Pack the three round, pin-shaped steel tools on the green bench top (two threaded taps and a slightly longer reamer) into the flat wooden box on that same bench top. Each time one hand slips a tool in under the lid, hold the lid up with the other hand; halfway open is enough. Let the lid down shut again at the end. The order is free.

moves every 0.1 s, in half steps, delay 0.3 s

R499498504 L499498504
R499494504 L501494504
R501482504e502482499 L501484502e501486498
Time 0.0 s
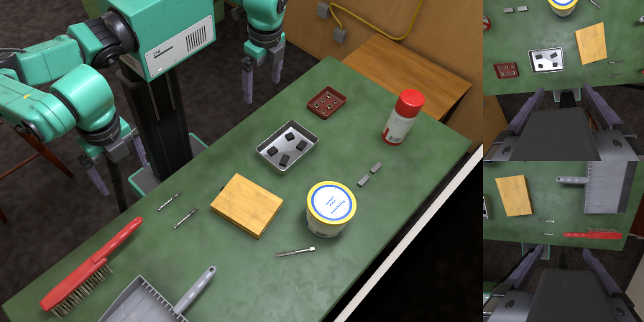C557 R441669347500600500428500430080e384634383 L511669406500600500428500430080e530622477

R501468502e502466499 L501468502e501468498
R499456504e502456499 L499456504e499458498
R499446504e504452501 L498448506e497456497
R499448504e504452499 L499448504e497458497
R501454504e504456499 L501454504e499460498
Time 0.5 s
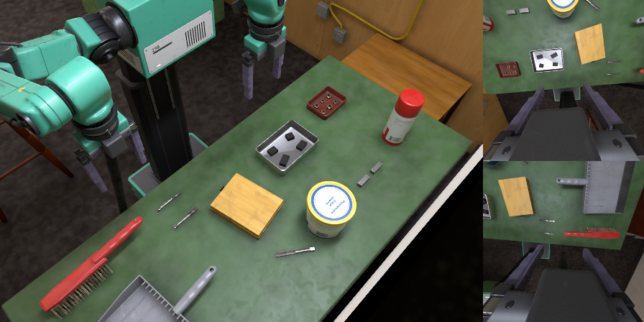C557 R441664347500600500428500430080e384631383 L511664405500600500428500430080e530618477

R501458502e502460499 L501460502e501462498
R501458502e502458499 L501460502e501460498
R499458504e500458500 L499458502e501458498
R499456504e502456501 L499454504e499458498
R499460504e502458501 L498460506e501460498
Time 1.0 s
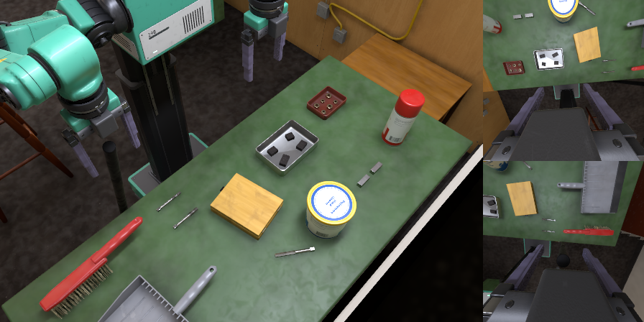C557 R441652347500600500428500430080e385619383 L511652406500600500428500430080e529606476

R501470504e499464498 L499472504e504464499
R501486504 L501488502e502480499
hold
L501498502
hold
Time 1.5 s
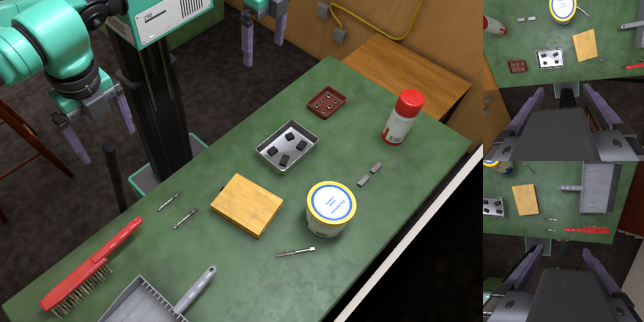C557 R441641347500600500428500430080e384607383 L511641406500600500428500430080e530595477

hold
R524468497485526495500
R549438490469552491500
R560428489464562487500
R560428489462564487500
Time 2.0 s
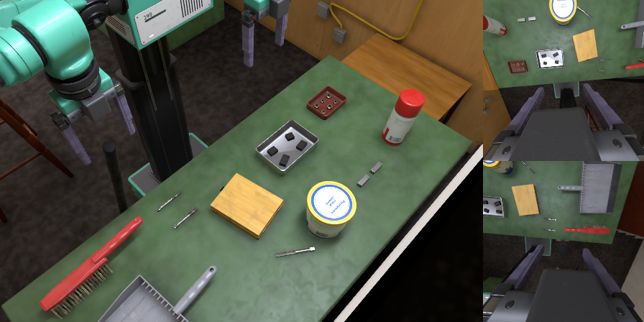C557 R442641347500600499426500432080e384607383 L511641405500600500428500430080e530594477

R557428486462564487500
R550430486464560487500
R539444489472548489500
R529460494480534492500
R515478498489518495500
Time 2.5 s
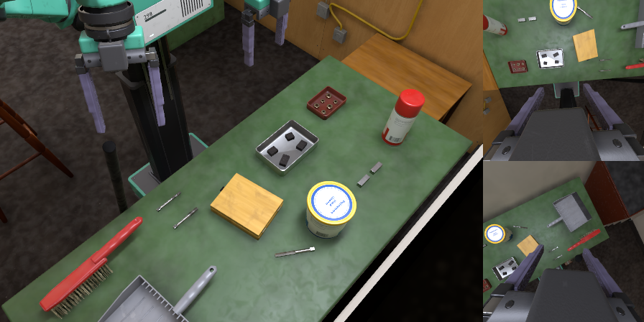C557 R458621342500593464401495486080e393593387 L511641406500600500428500430080e530594477

hold
L497498503
hold
hold
hold
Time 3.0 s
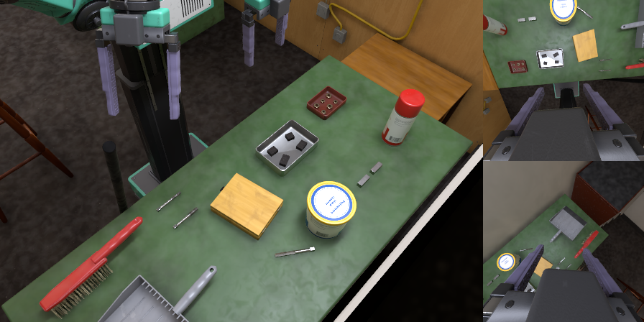C557 R463614341495588453400500509080e401585390 L511641406500600500428500430080e530594477

R500496506
hold
hold
hold
R499498504
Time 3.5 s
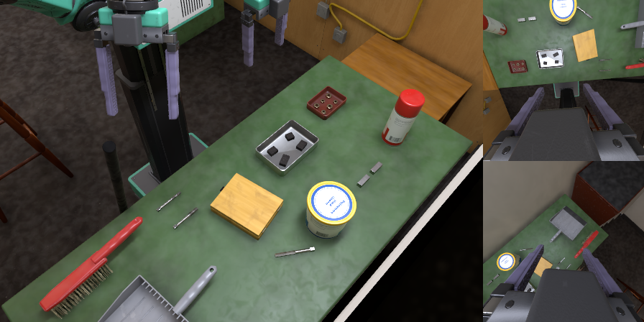C557 R463614341496588453400500508080e401586390 L511641406500600500428500430080e530594477

R501498504501500498500
R505500506503502490500
R513502506504502480500
R519504508507502471500e477510499
R526504510512502462500e468510503
R537498517515504450500e460516500
R545490524520506439500e454524501
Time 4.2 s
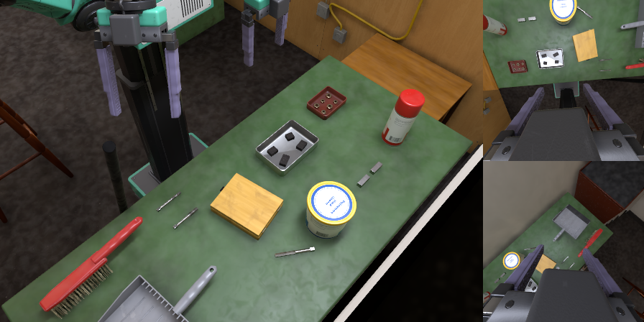C557 R465615341502589455401507509080e399587389 L511641406500600500428500430080e530594477

R554478529528508427500e449532501
R559460532538512417500e448538499
R560436537548516410500e449546497
R554412535559518403500e451556496
R540392527571518398500e456566495
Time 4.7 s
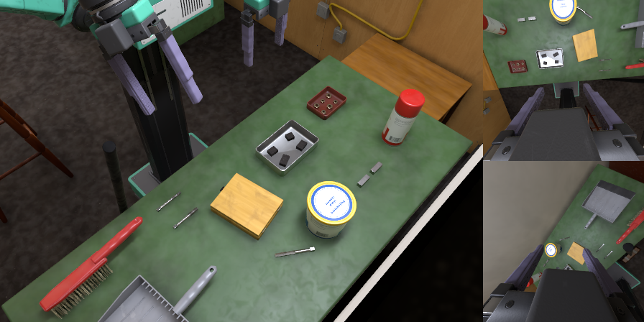C557 R476613346545583469417552520080e387592390 L511641406500600500428500430080e530594477

R521376513584518396500e462572493
R502372492598518398500e472578487
R485384468609516401500e484580485
R474414446620512409500e496588480
R477454432627506419500
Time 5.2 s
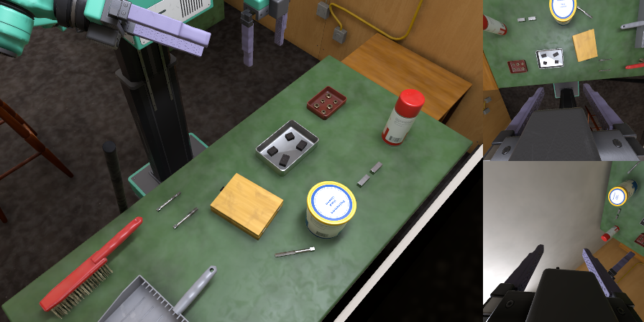C557 R488588352596525490489569572080e374608390 L511641406500600500428500430080e530594477

R492500431632498431500
R519548443633492446500
R552586472631488462500
R578614505625484479500
R593634538621480495500e556544475
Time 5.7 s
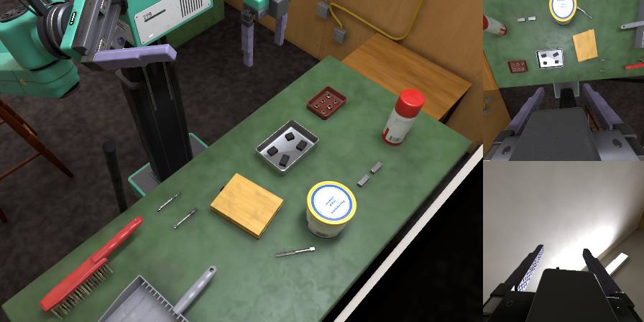C557 R483571336589467470513455589080e374628385 L511641405500600500428500430080e530594477

R593644572612478511500e553532478
R584646601597478523500e554522481
R569636623582478533500e551512482
R541620606569484535500e538502486
R506598548558496530500e514494494
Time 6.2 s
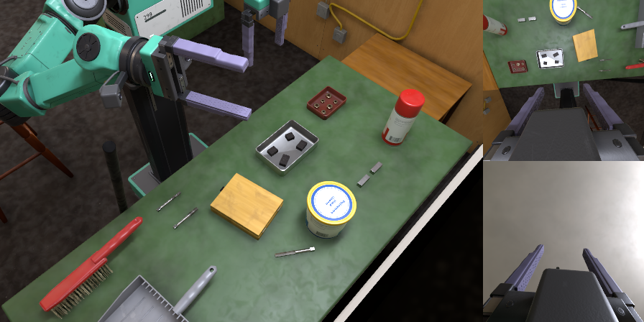C557 R504603340591500459496400492080e388642378 L511641406500600500428500430080e530594477

R483578501547506523500e498492499
R477560487538510518500e494494500
R480542490529508513500e498494499
R489524497518504510500
R496510501507502504500
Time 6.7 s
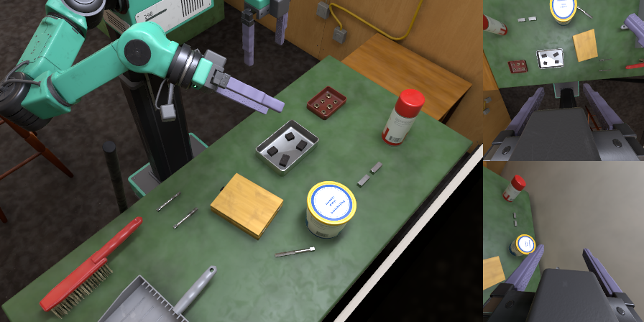C557 R513634358588543481522427435080e394643376 L511641406500600500428500430080e530594477

hold
hold
hold
hold
hold
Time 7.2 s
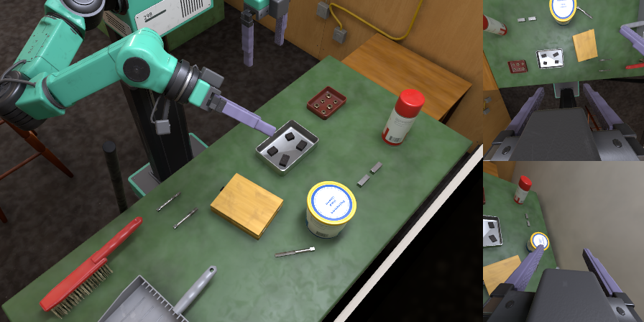C557 R510641357584552485523440423080e393642376 L511641406500600500428500430080e530594477

R513550491495510494462
R526602483493520488500
R532622485496522486500
R530622484502522488500
R529624481509522492500
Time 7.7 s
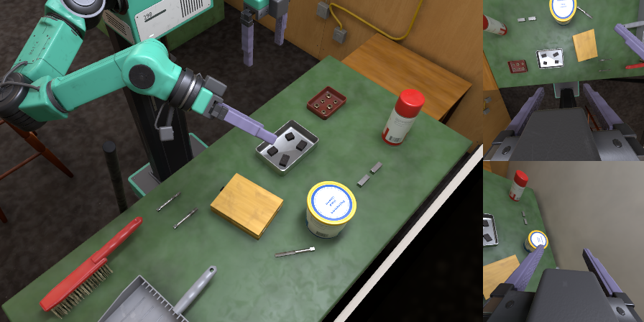C557 R512648355585549480518438424075e392644376 L511641406500600500428500430080e530594477

R528624477516522496500
R526624475525524499500
R523626472534526504500
R522628467543528509500
R521628465548530513500
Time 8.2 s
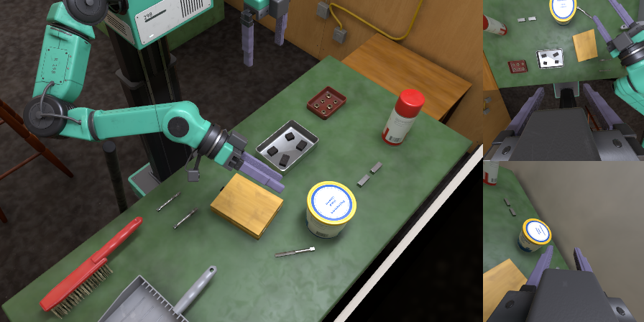C557 R520682348582545466497444417042e398664383 L511641406500600500428500430080e530594477

R519624464553532518500
R517618465554534521500
R513594472545528518500
R509566484533520514500
R502532492519512508500
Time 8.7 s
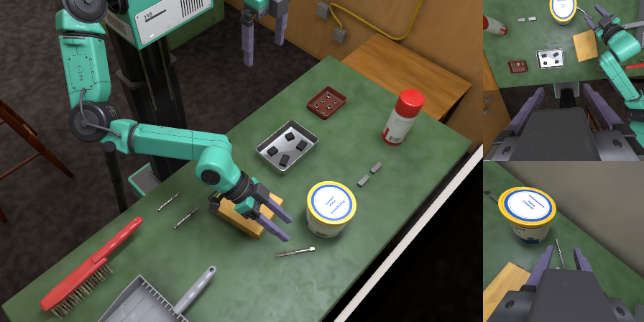C557 R526718338567568471476483405042e417673389 L511641406500600500428500430080e530594477

R498506499
hold
hold
hold
hold
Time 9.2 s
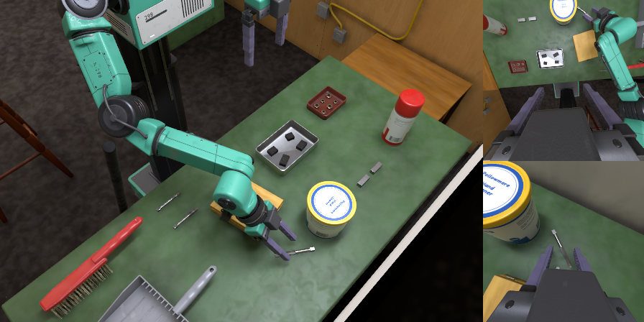C557 R528731334558579478464500407042e433670390 L511641406500600500428500430080e530594477

hold
R499496502
hold
hold
hold
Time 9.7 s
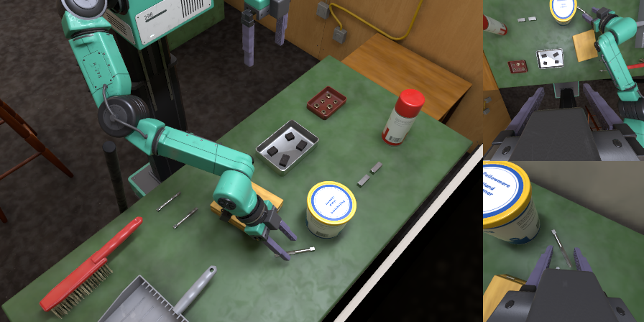C557 R528731334557579478464500407042e433670390 L511641406500600500428500430080e530594477

hold
R507518498
R514534496
R513532498
R509524498
hold
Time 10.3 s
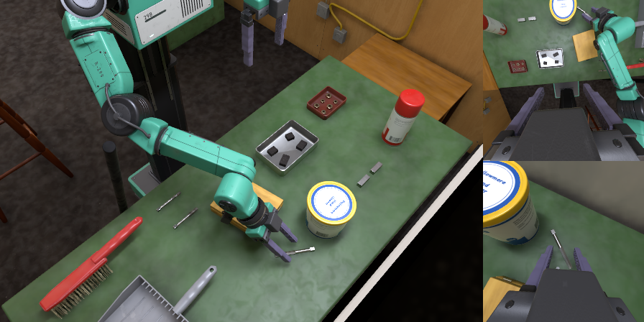C557 R529733334558579478464500407042e435669390 L511641406500600500428500430080e530594477

R497500503
hold
hold
hold
hold
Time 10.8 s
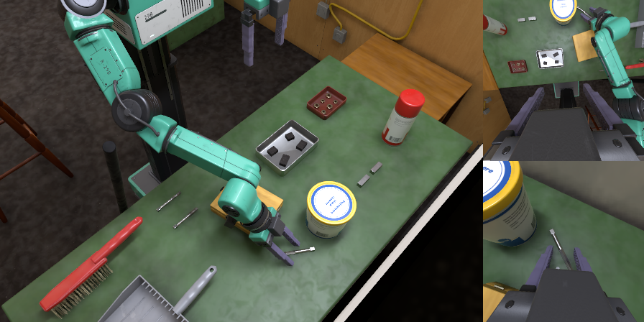C557 R531737333558579478464500407042e441668392 L511641406500600500428500430080e530594477

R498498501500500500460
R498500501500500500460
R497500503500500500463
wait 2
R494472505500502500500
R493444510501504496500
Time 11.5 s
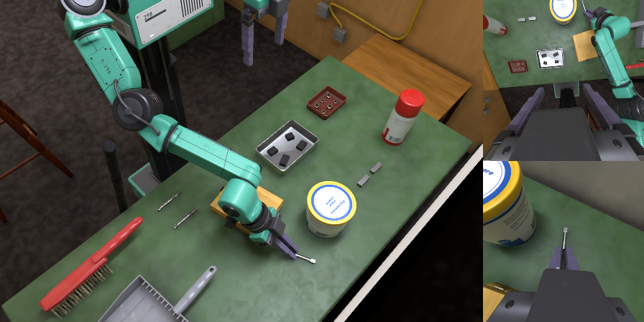C557 R531736333558579478464500407008e441667392 L511641406500600500428500430080e530594477

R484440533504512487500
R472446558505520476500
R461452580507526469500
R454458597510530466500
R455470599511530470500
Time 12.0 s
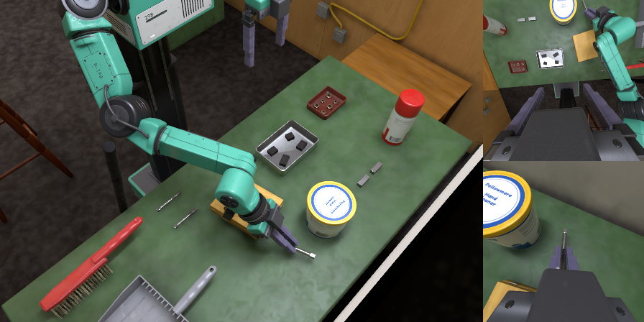C557 R529728336559577476460503409010e431671390 L511641405500600501428500430080e530594477

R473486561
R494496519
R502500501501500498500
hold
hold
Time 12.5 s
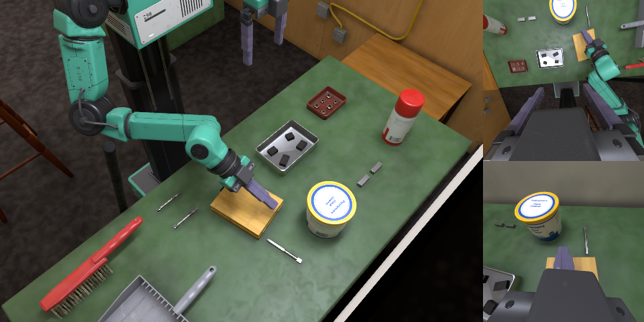C557 R519719357570563466443521421000e409685404 L510641406500600500428500430080e530594477

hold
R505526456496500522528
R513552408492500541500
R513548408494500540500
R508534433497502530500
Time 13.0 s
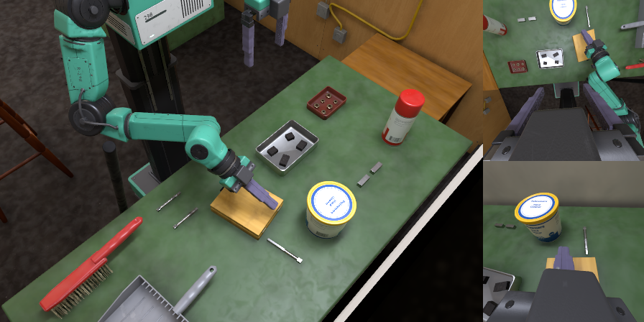C557 R519719357570563466443522421000e408685405 L511641405500600500428500430080e530594477

R502514467497502516500
R497500495498500506500
hold
hold
hold
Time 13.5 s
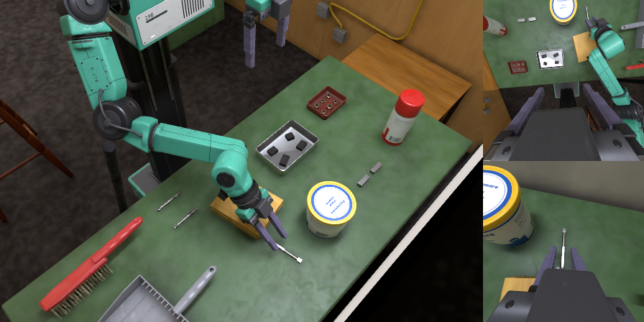C557 R522730338550578463439501421028e427677395 L512641405500600501428500430080e530594477

hold
hold
R500500500
hold
hold
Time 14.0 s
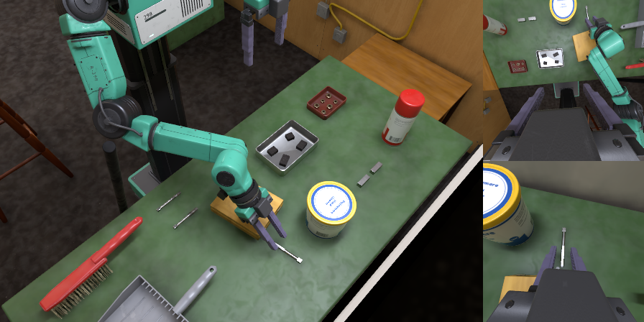C557 R522730338549579463439500421028e427677395 L511641406500600500428500430080e530594477

hold
hold
R505516497
R510532495 L499500502
R510532495
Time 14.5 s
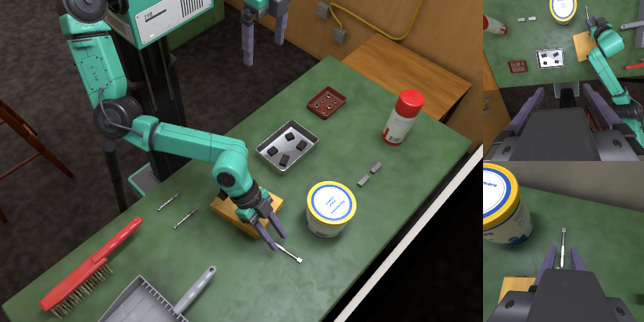C557 R522730338549579463439500421028e427677395 L511641406500600500428500430080e530594477

R507522496498500499500
R502510499
hold
hold
R499500502500500500472
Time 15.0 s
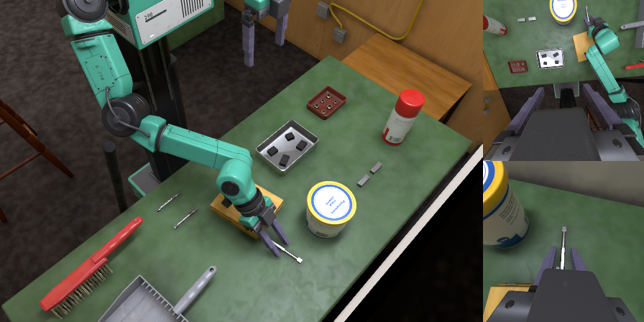C557 R524737336549579462439500421028e432677397 L511641406500600500428500430080e530594477

hold
hold
hold
hold
hold
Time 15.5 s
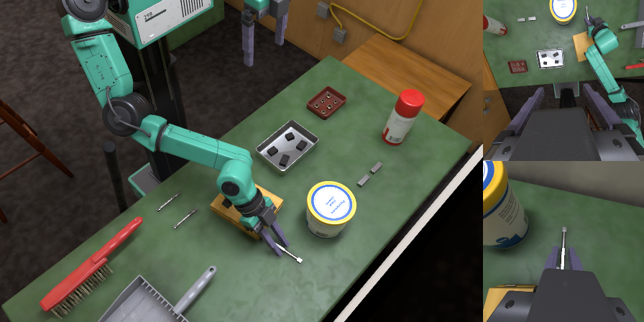C557 R524737336549578462439500421020e432677397 L511641406500600500428500430080e530594477

R499472504
R498446512501502498500
R499438537501506490500
R495442565499512483500
R487450590498518479500
R481460605500520479500
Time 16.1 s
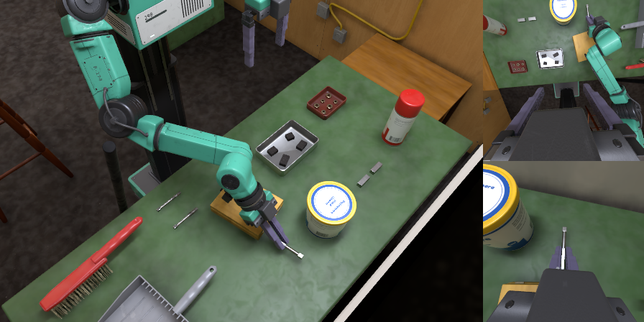C557 R524730338550578462438501422008e430677396 L511641405500600501428500430080e530594477

R473476609500518485500
R465492609502518492500e463528560
R457506608502518501500e468522557
R449516606502518507500
R443524604503516511500
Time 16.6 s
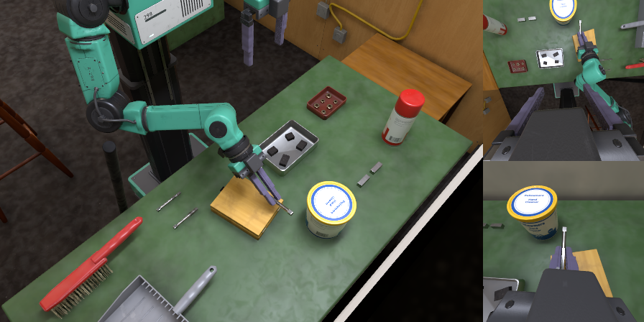C557 R519720364555569453427512432008e417687409 L511641406500600500428500430080e530594477

R442528602504516516500
R441532597503516518500
R444534590504514516500
R459532565503510511500e491500531
R476528539502506509500
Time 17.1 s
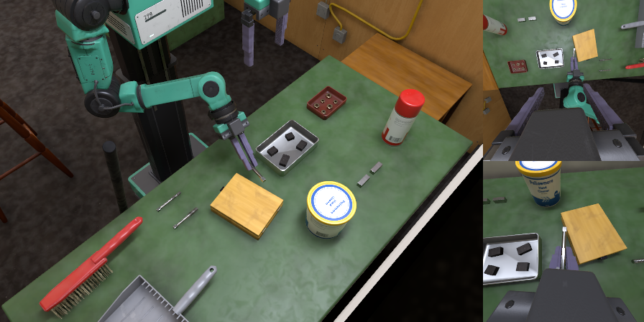C557 R504725392540575447417506445008e409691425 L511641406500600500428500430080e530594476

R488528517
R496528505
R498522501
R498514501500500500516
R498506501
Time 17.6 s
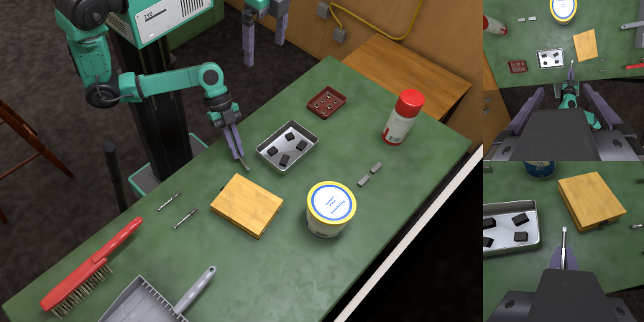C557 R497734404530579446413500451008e406692433 L511641406500600500428500430080e530594476

hold
hold
R499496502
R499476502
R499456502
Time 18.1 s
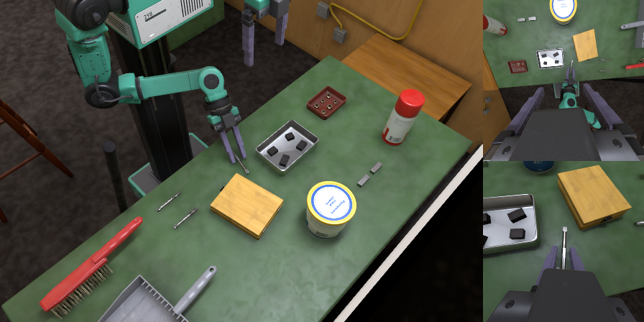C557 R497737404530579446413500451024e406692433 L511641406500600500428500430080e530594476

R498458499
R498470499
hold
R499494502
hold
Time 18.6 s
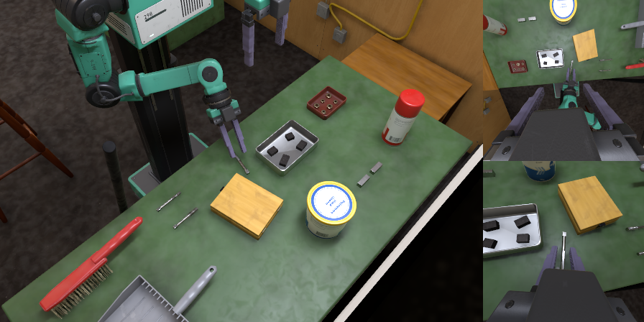C557 R497729404530579446413500451024e407692434 L511641406500600500428500430080e530594476

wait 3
R498498501
hold
hold
R469504464494480492510 L489552503489504495460
R443508426486458485500e370460413 L480606502481508488460
R434504415480452482500e358430396 L473622500477510485460
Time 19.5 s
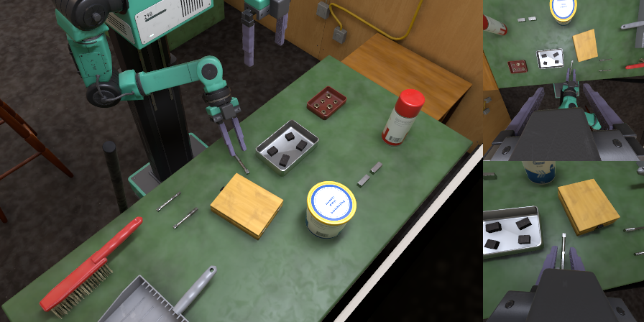C557 R497728404530579446413500451024e407692434 L511641406500600500428500430080e530594476

R437502418480456482500 L471620498477510485460
R452502437484464485500 L475622501477510485487
R470502460488474490500 L480622504477512485500e512530489
R486500483493486496500 L481620507477512487500e505534476
L481620507477510485500
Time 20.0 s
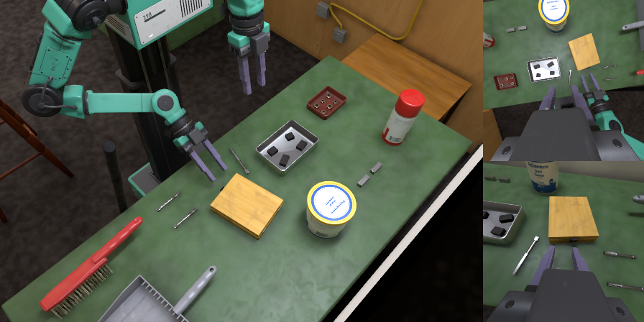C557 R484729387556567451433502426034e379678415 L507667405510598484424498435032e536600481

R499500502 L479620506477510485500
L476620503478510483500
L477620501478510483500e492614456
L479616502478508483500e492646479
L482594503479506485500e491636502
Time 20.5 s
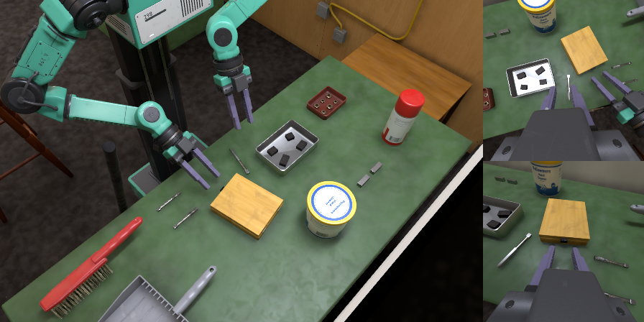C557 R480730381565562455443500418034e372670410 L500704407522590462416497445029e537613473

L491566503485506489500e488602513
L497534503492504493500e492554512
L501510502
hold
hold
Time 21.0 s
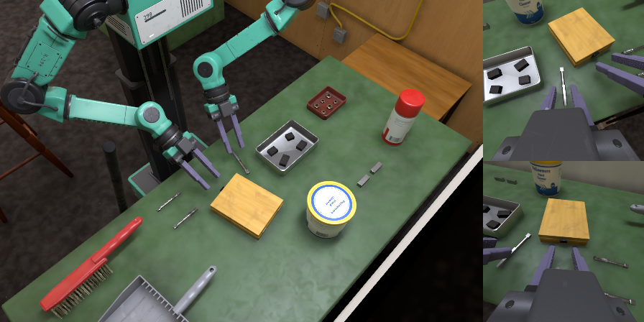C557 R480730381565562455443500418034e372670410 L495729407529579447413499451029e535645468

hold
hold
L501498502
hold
L501498502
hold
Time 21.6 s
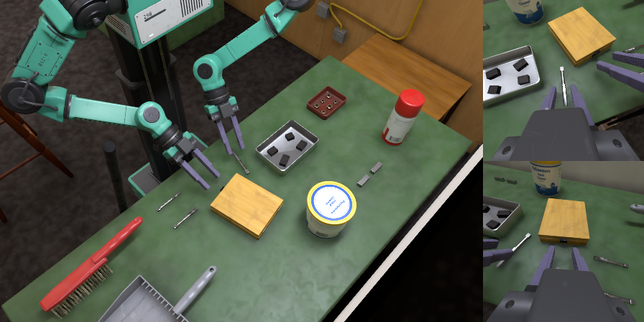C557 R480730381565562455443500418034e372670410 L495730407529579446413499451029e534647469

R499498502
hold
R507502498 L501508498
R521508487 L504524493e493530508
R528512483 L505532491e493540515
R526510485 L507528492e493532510
R515506492 L504518495500500500500e494520505
hold
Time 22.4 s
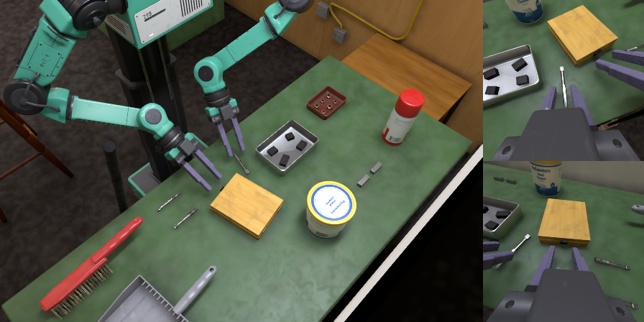C557 R482731380565561455443500418034e374672410 L495732406530579446413500451029e534649470

hold
hold
R499498502500500500466 L499498502500500500472
hold
hold
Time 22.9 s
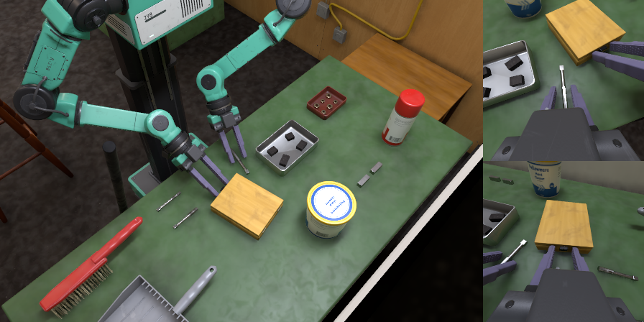C557 R485732377565562455443500418034e377674409 L496737404530579446413500451029e533654471

hold
hold
hold
hold
hold
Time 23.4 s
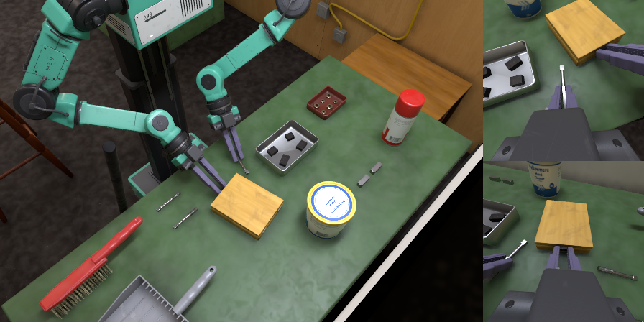C557 R485732377565562455443500418015e377674409 L496736404530579446413500451009e533654471

hold
hold
L499500504
hold
hold
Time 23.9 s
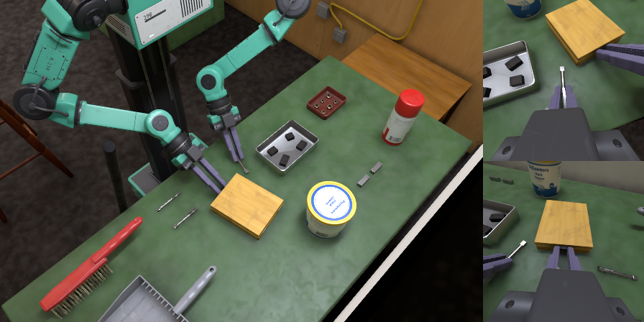C557 R485732377565562455443500418015e377674409 L496736404530579446413500451009e533654471

hold
R504468495512502516500 L499478502e505504512
R507440492523502534500 L499456502e511500520
R512430495527498542500 L502454501
R521424492526498539500 L502466501
R531418486520498529500 L499480502
R542414479515498519500
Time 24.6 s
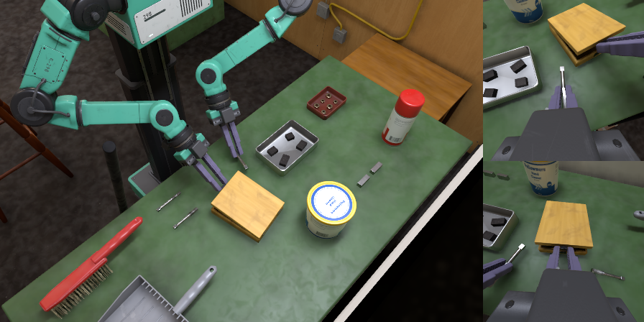C557 R486724375553576462442500419015e380671401 L496731404530579447413500451009e534654473

R551422469510498516500
R560430462509498513500
R557446465507500511500
R545462474504500507500
R526478485501500502500 L499498502
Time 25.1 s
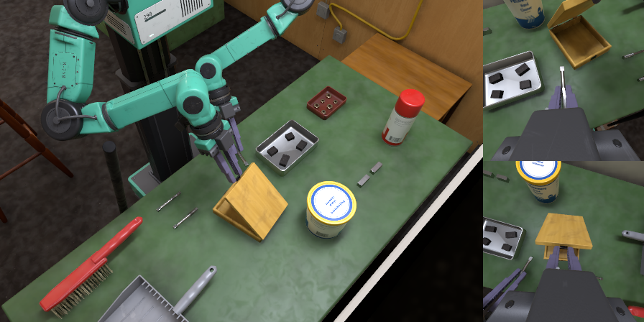C557 R497704369534591476443500418015e403671388 L496727404530579446413500451009e535653474

R507488496
hold
hold
L508498454500514500500
L520500406500528500500e497472474
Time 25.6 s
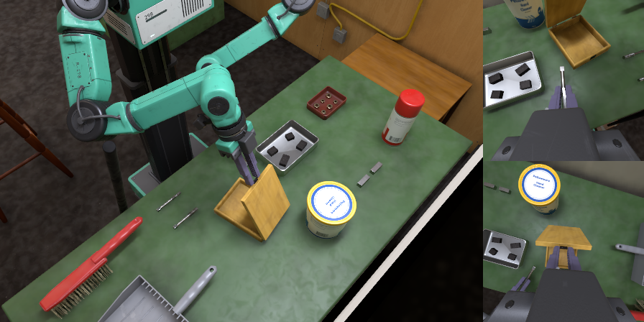C557 R505697363529593480443500418015e419667384 L496727404530579446413500451009e535653474

L523498388500532500500e491468466
L521496387500532500500e486474464
L519496395498528499500e479484465
L517496409498522501500e474490463
L512496433498514501500e476494470
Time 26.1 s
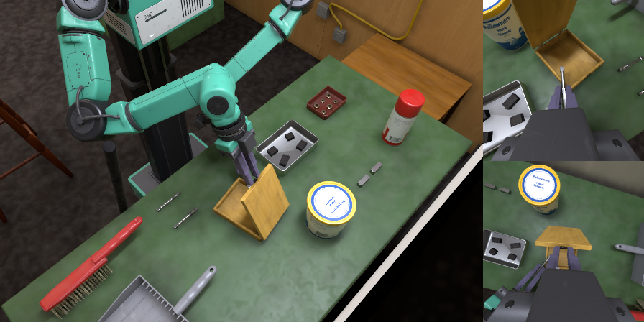C557 R505697363530593480443500418015e419667384 L500728385519579442405500469009e534649469

L508500459
L505514483
L501528496
L499528502
L499518504498500499510
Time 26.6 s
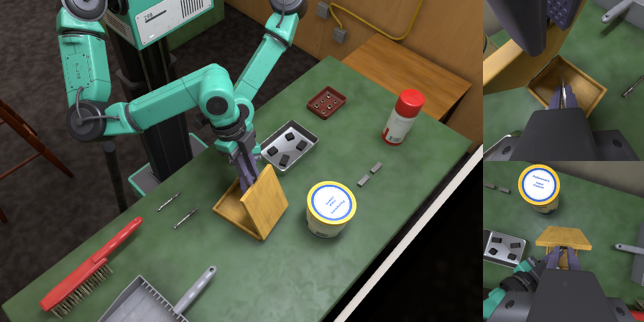C557 R505697363530593480443500418015e419668384 L504728366511579440402500482009e528646460

L499508504500500500509
hold
hold
hold
hold
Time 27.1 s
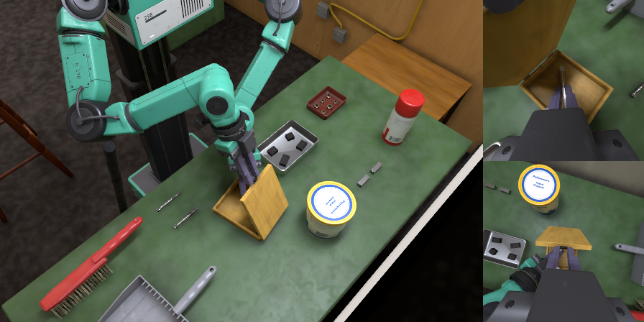C557 R505697363530593480443500418015e419668384 L504735365511579440402500482009e525651460

hold
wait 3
L495474524
L483452543500504500516e535466521
L449462543500520500500e525468514
L412484534502538501500e506482500
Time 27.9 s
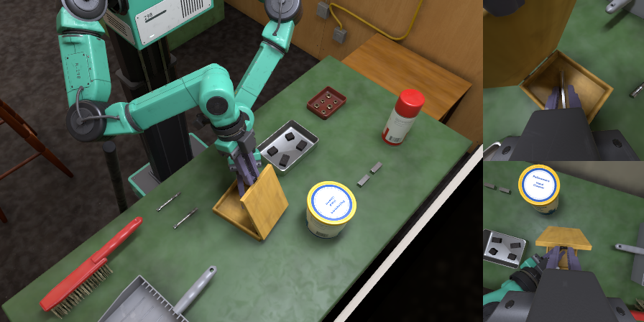C557 R505697363530593480443500418015e419668384 L504734365511579440402500482018e525651460

L381496520499552502500e488492484
L364504509498560501500
L358506505495562503500
L363506505493560504500
L388502506491550503500
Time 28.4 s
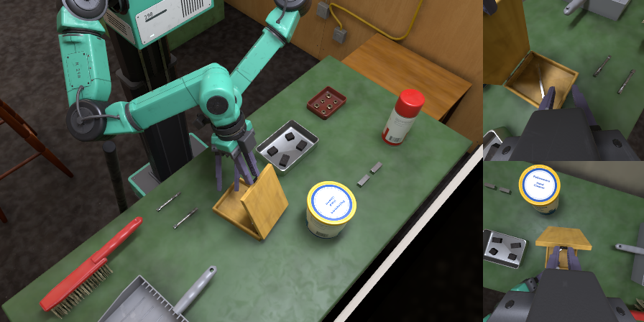C557 R505697363530593480443500418015e419667384 L486728374494579439400499508034e529645461

L419500505491536502500
L457500504496520501500
hold
hold
hold
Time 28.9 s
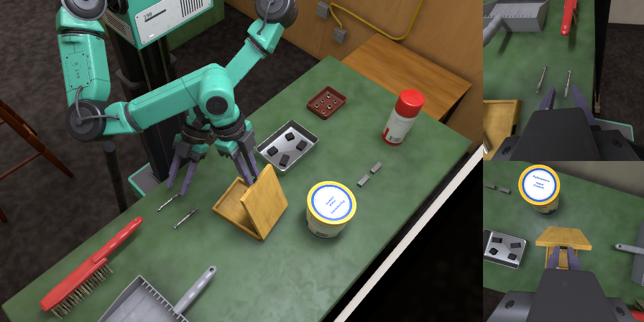C557 R505697363530593480443500418015e419667384 L453729375464575444416500554034e520648454

hold
L495516494
L491534489
L491534489
L494522492
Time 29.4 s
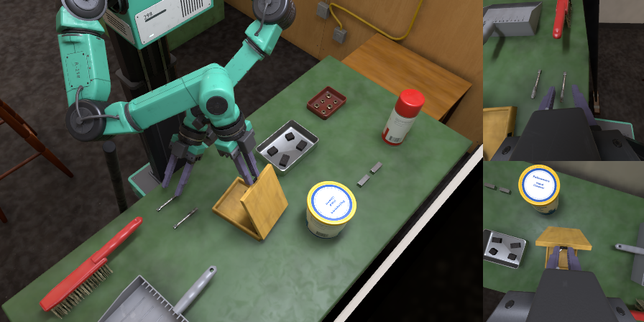C557 R505697363530593480443500418015e419667384 L452729375462574445418500557034e519648454

L497510497
hold
hold
L499498504500500500467
hold
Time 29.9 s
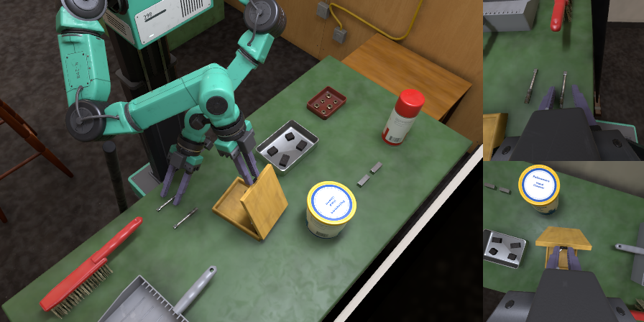C557 R505697363530593480443500418015e419667384 L450736371462574445418500557034e514653453

hold
hold
hold
hold
L503472503
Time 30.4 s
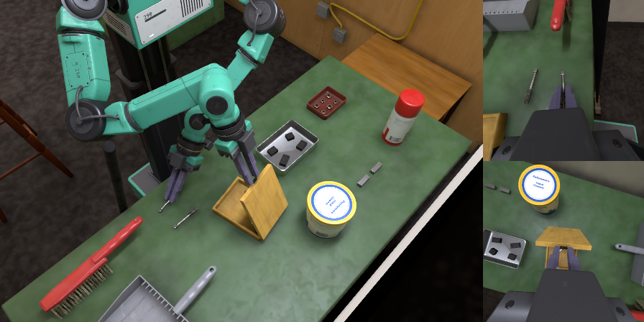C557 R505697363530593480443500418015e419667384 L450737372462575445418500557007e514654453

L510448501500496500500e519454491
L539454501502484501500e529456500
L569470500502474499500
L597484498502464499500
L616496497502458499500
L621500499502454499500
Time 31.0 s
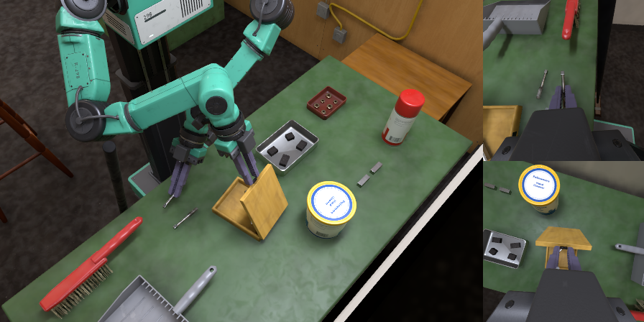C557 R505697363530593480443500418015e419667384 L456728371467575443413500550007e518647452

L621500499501454498500
L621500499498454499500e526510531
L620498499496454499500e521508527
L605498490494460498500e511510518
L585500480494470498500
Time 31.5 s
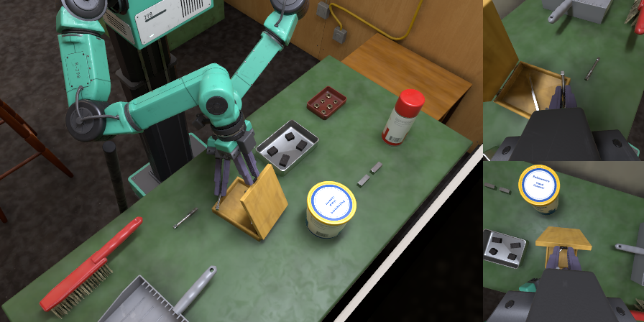C557 R505697363530593480443500418015e418667384 L488728370493577436401500511007e529647461

L551502476498482499500
L520500475498492499500
L505498485
hold
hold
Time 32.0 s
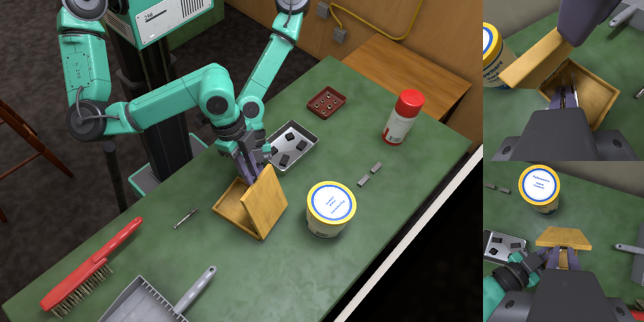C557 R505697363530593480443500418015e419668384 L511728365511575434402500483007e531649465

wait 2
L496516505
L492532506
L490528505
L493518504500500500511
L496510505
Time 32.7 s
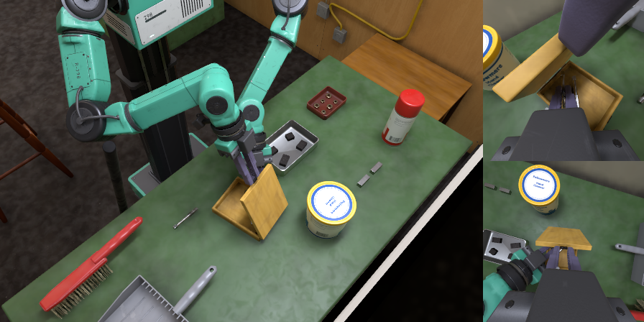C557 R505697363530593480443500418015e419668384 L511730364512574434402500482007e529651464

L499502504
hold
hold
hold
hold
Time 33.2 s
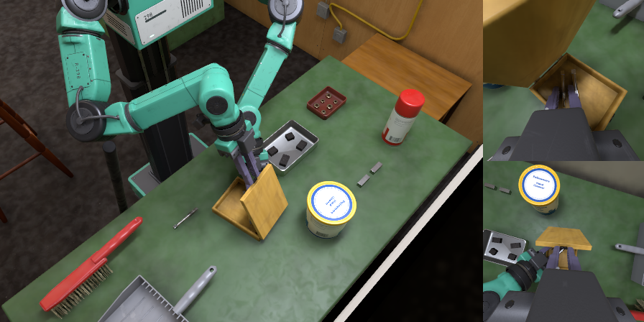C557 R505697363530593480443500418015e419668384 L509735364512574434402500482018e527655464

hold
L501496502
hold
hold
hold
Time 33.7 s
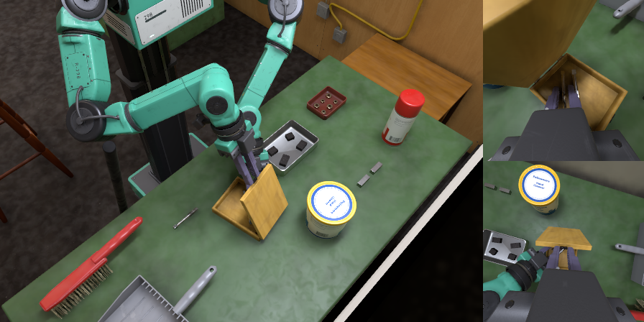C557 R505697363530593480443500418015e419668384 L509735364512574434402500482018e527655464

L496474522500502500500e520478510
L484454539499504502516e535464521
L456462535499518502500
L426480517499534502500
L399496495495550503500
L381504479493560504500
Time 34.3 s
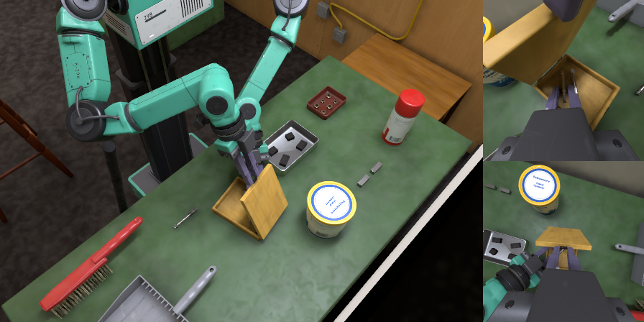C557 R505697363530593480443500418015e419667384 L508730368511574434401500484018e531651466

L375504473489564503500
L376504473484562504500
L399502480486550504500
L428500489489536503500
L463498497493518502500
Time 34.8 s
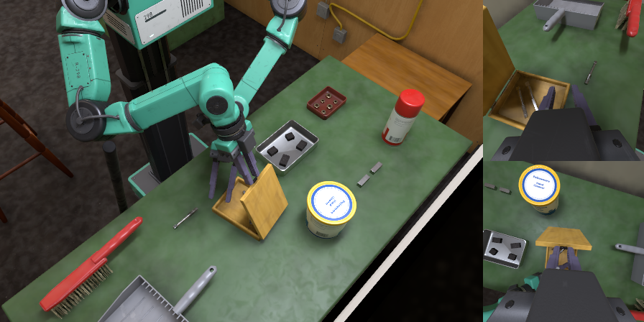C557 R505697363530593480443500418015e419667384 L481728366477570433405498530034e528651462

L489498501498506501500
L499498502
hold
L498500501
L493516494
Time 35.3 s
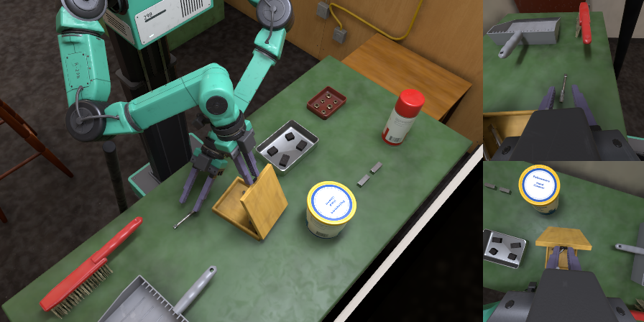C557 R505697363530593480443500418015e419667384 L464729363457564436417500556034e520655458

L489532486
L489532486
L492524491
L496512499
hold
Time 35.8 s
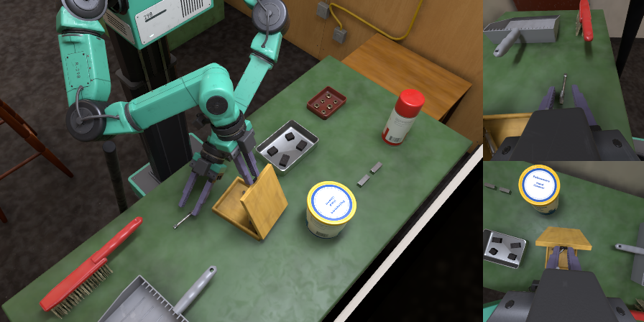C557 R505697363530593480443500418015e419667384 L463733361457564437417500556034e517658457

L501498502
L499498502500500500467
hold
hold
hold
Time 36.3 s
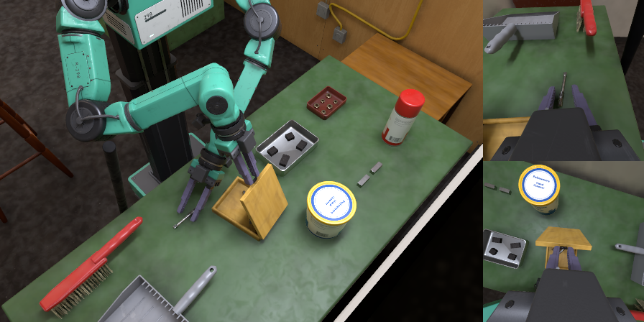C557 R505697363530593480443500418015e419667384 L462736359457564436417500556034e513661456

hold
hold
L501472502500498500500
L507448504500494500500
L527454514502482499500
L549470523504468499500e546480522
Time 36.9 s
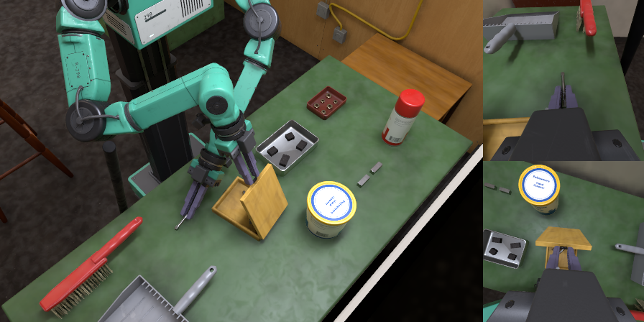C557 R505697363530593480443500418015e419667384 L462736359457564437417500556009e513661456

L568484531502454499500e541500536
L579494536502446499500
L584500540500442500500
L585502538496442499500
L576500525494450498500e504528528
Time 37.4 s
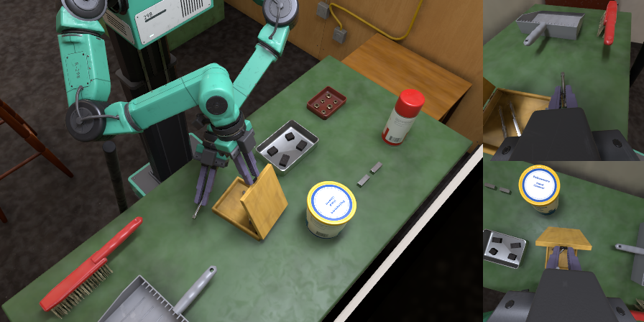C557 R505697363530593480443500418015e419667384 L474727364478566429404500529009e524655461

L560502508496460499500
L538504491498476499500
L517504480498490499500
L505500485
hold
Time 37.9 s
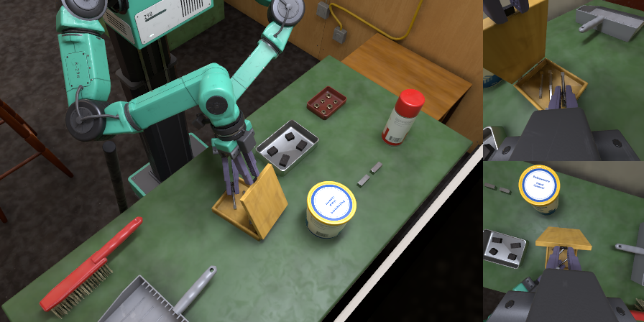C557 R505697363530593480443500418015e418667384 L494727370511565425401500485009e528662471

hold
hold
L499516504
L499532502
L499530502
L499520502500500500510
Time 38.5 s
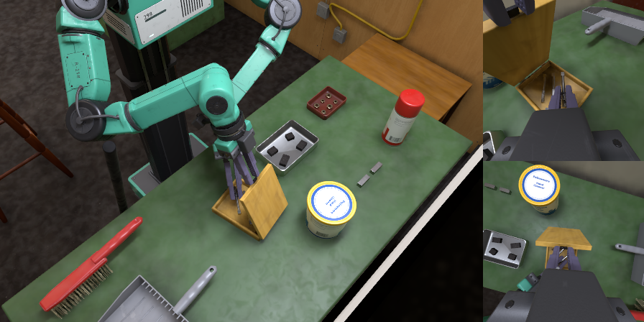C557 R505697363530593480443500418015e419667384 L495728367513564424402500483009e526663469

L501510504500500500509
hold
L499498502
hold
hold
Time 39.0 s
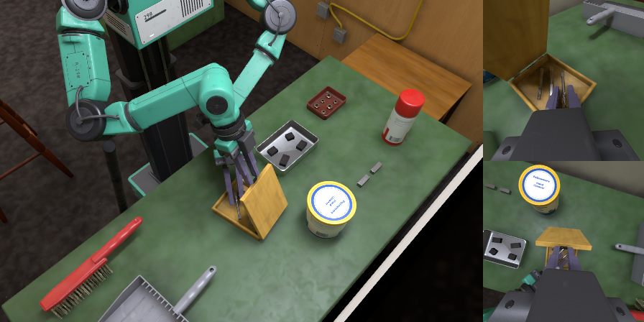C557 R505697363530593480443500418015e419667384 L495734367513564424402500483019e523666470

hold
hold
hold
R473518519497500495500 L496476520e519486506
R447538536493500489500 L494454540e537476517
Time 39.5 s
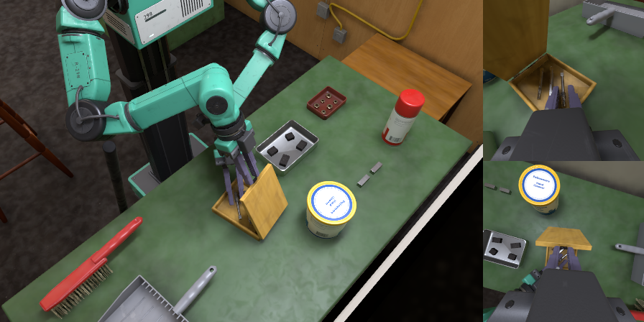C557 R505697363530593480443500418015e419667384 L495734367513564424401500483018e523666470

R439554542493500489500 L496450561e544478534
R447562536492502491500e413506524 L500452577500498500513e544480549
R455568530491502489500 L507452586e545478559
R463572526489500486500 L513452588500500500500e543476565
R471572520485500481500 L513462573e533480556
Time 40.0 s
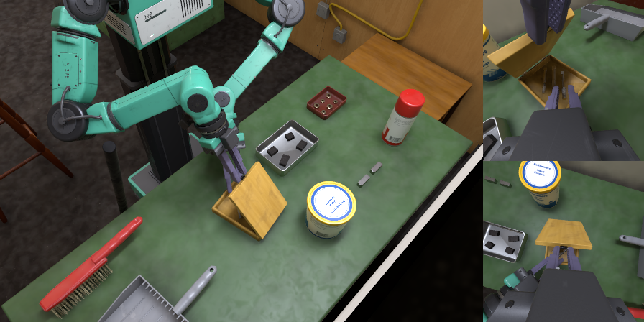C557 R496703369536590476443501418015e404671387 L494727375513564424401500483018e530663474

R478566516483500474500 L510472551e521484540
R484552512481500471500 L505486526
R489540509482500476500 L500496508
R494532507485500479500
R497526503489498482500 L499498502
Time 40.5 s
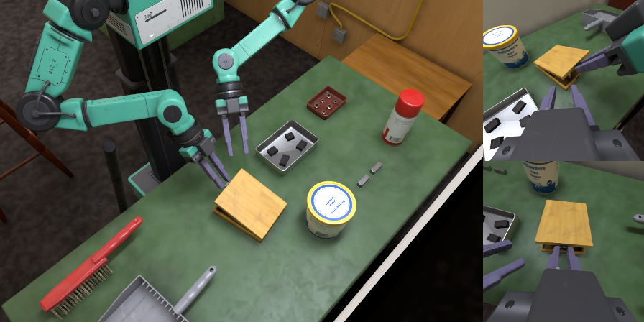C557 R487723375550579465442500418015e384670396 L497716395513564424402499483031e539657489

R499520502491500487500
R499512502494500492500
R499506502497500495500
hold
L499500502
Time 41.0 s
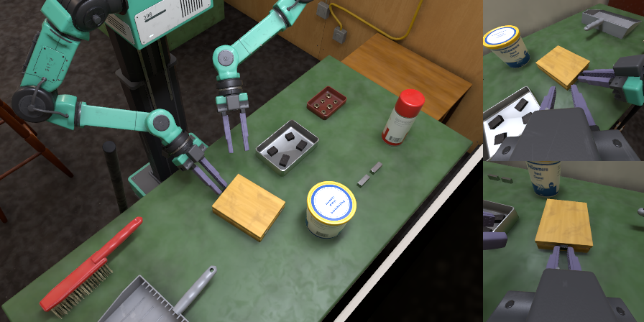C557 R486732376564563456443500418015e378674407 L497715396513564425402500482031e540657490

hold
hold
hold
R498500501499500502519
hold
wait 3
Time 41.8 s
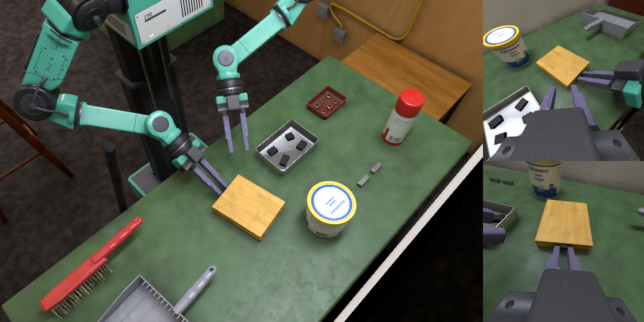C557 R486732376565561455443500418015e378674408 L497715396513564425402500482031e540657490

hold
R491488508500500500540
R475468520500500500540
R460450528500500500516
R455434530
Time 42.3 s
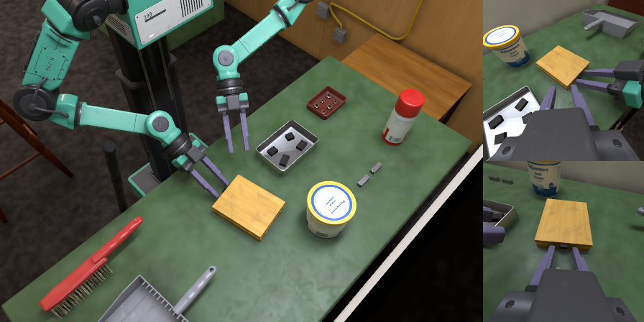C557 R485732377565562455443500418049e378674408 L497715396513564425402500482031e540657490

R460434528
R473448521e477450480
R486468512e490468484
R494486505
hold
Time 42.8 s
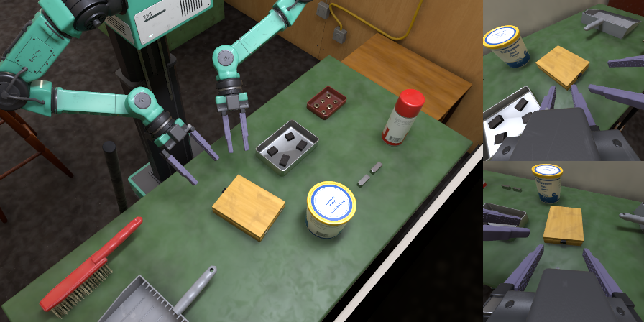C557 R475718384565562456444500417080e368662405 L497715396513564424402500483031e540657490

hold
hold
hold
hold
hold
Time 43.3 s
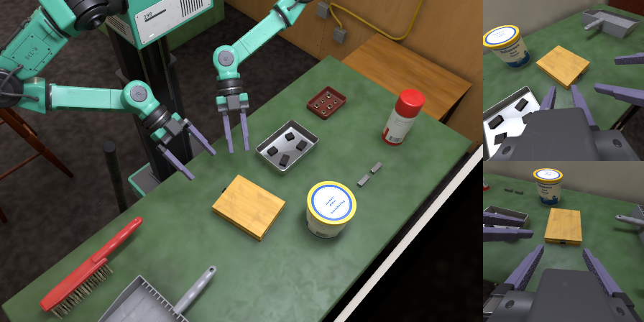C557 R474715384565562455443500418080e367657403 L497715396513564425402500482031e540657490

hold
hold
hold
hold
hold
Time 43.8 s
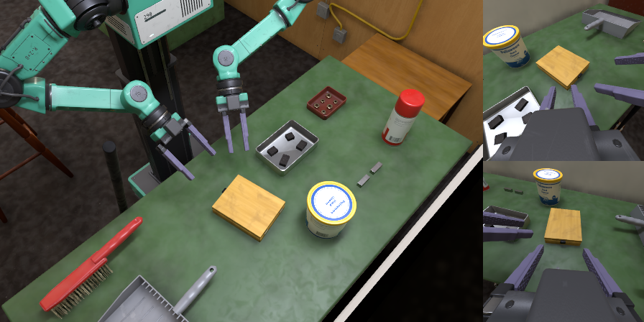C557 R474715384565562455443500418080e367657403 L497715396513564425402500482031e540657490

done
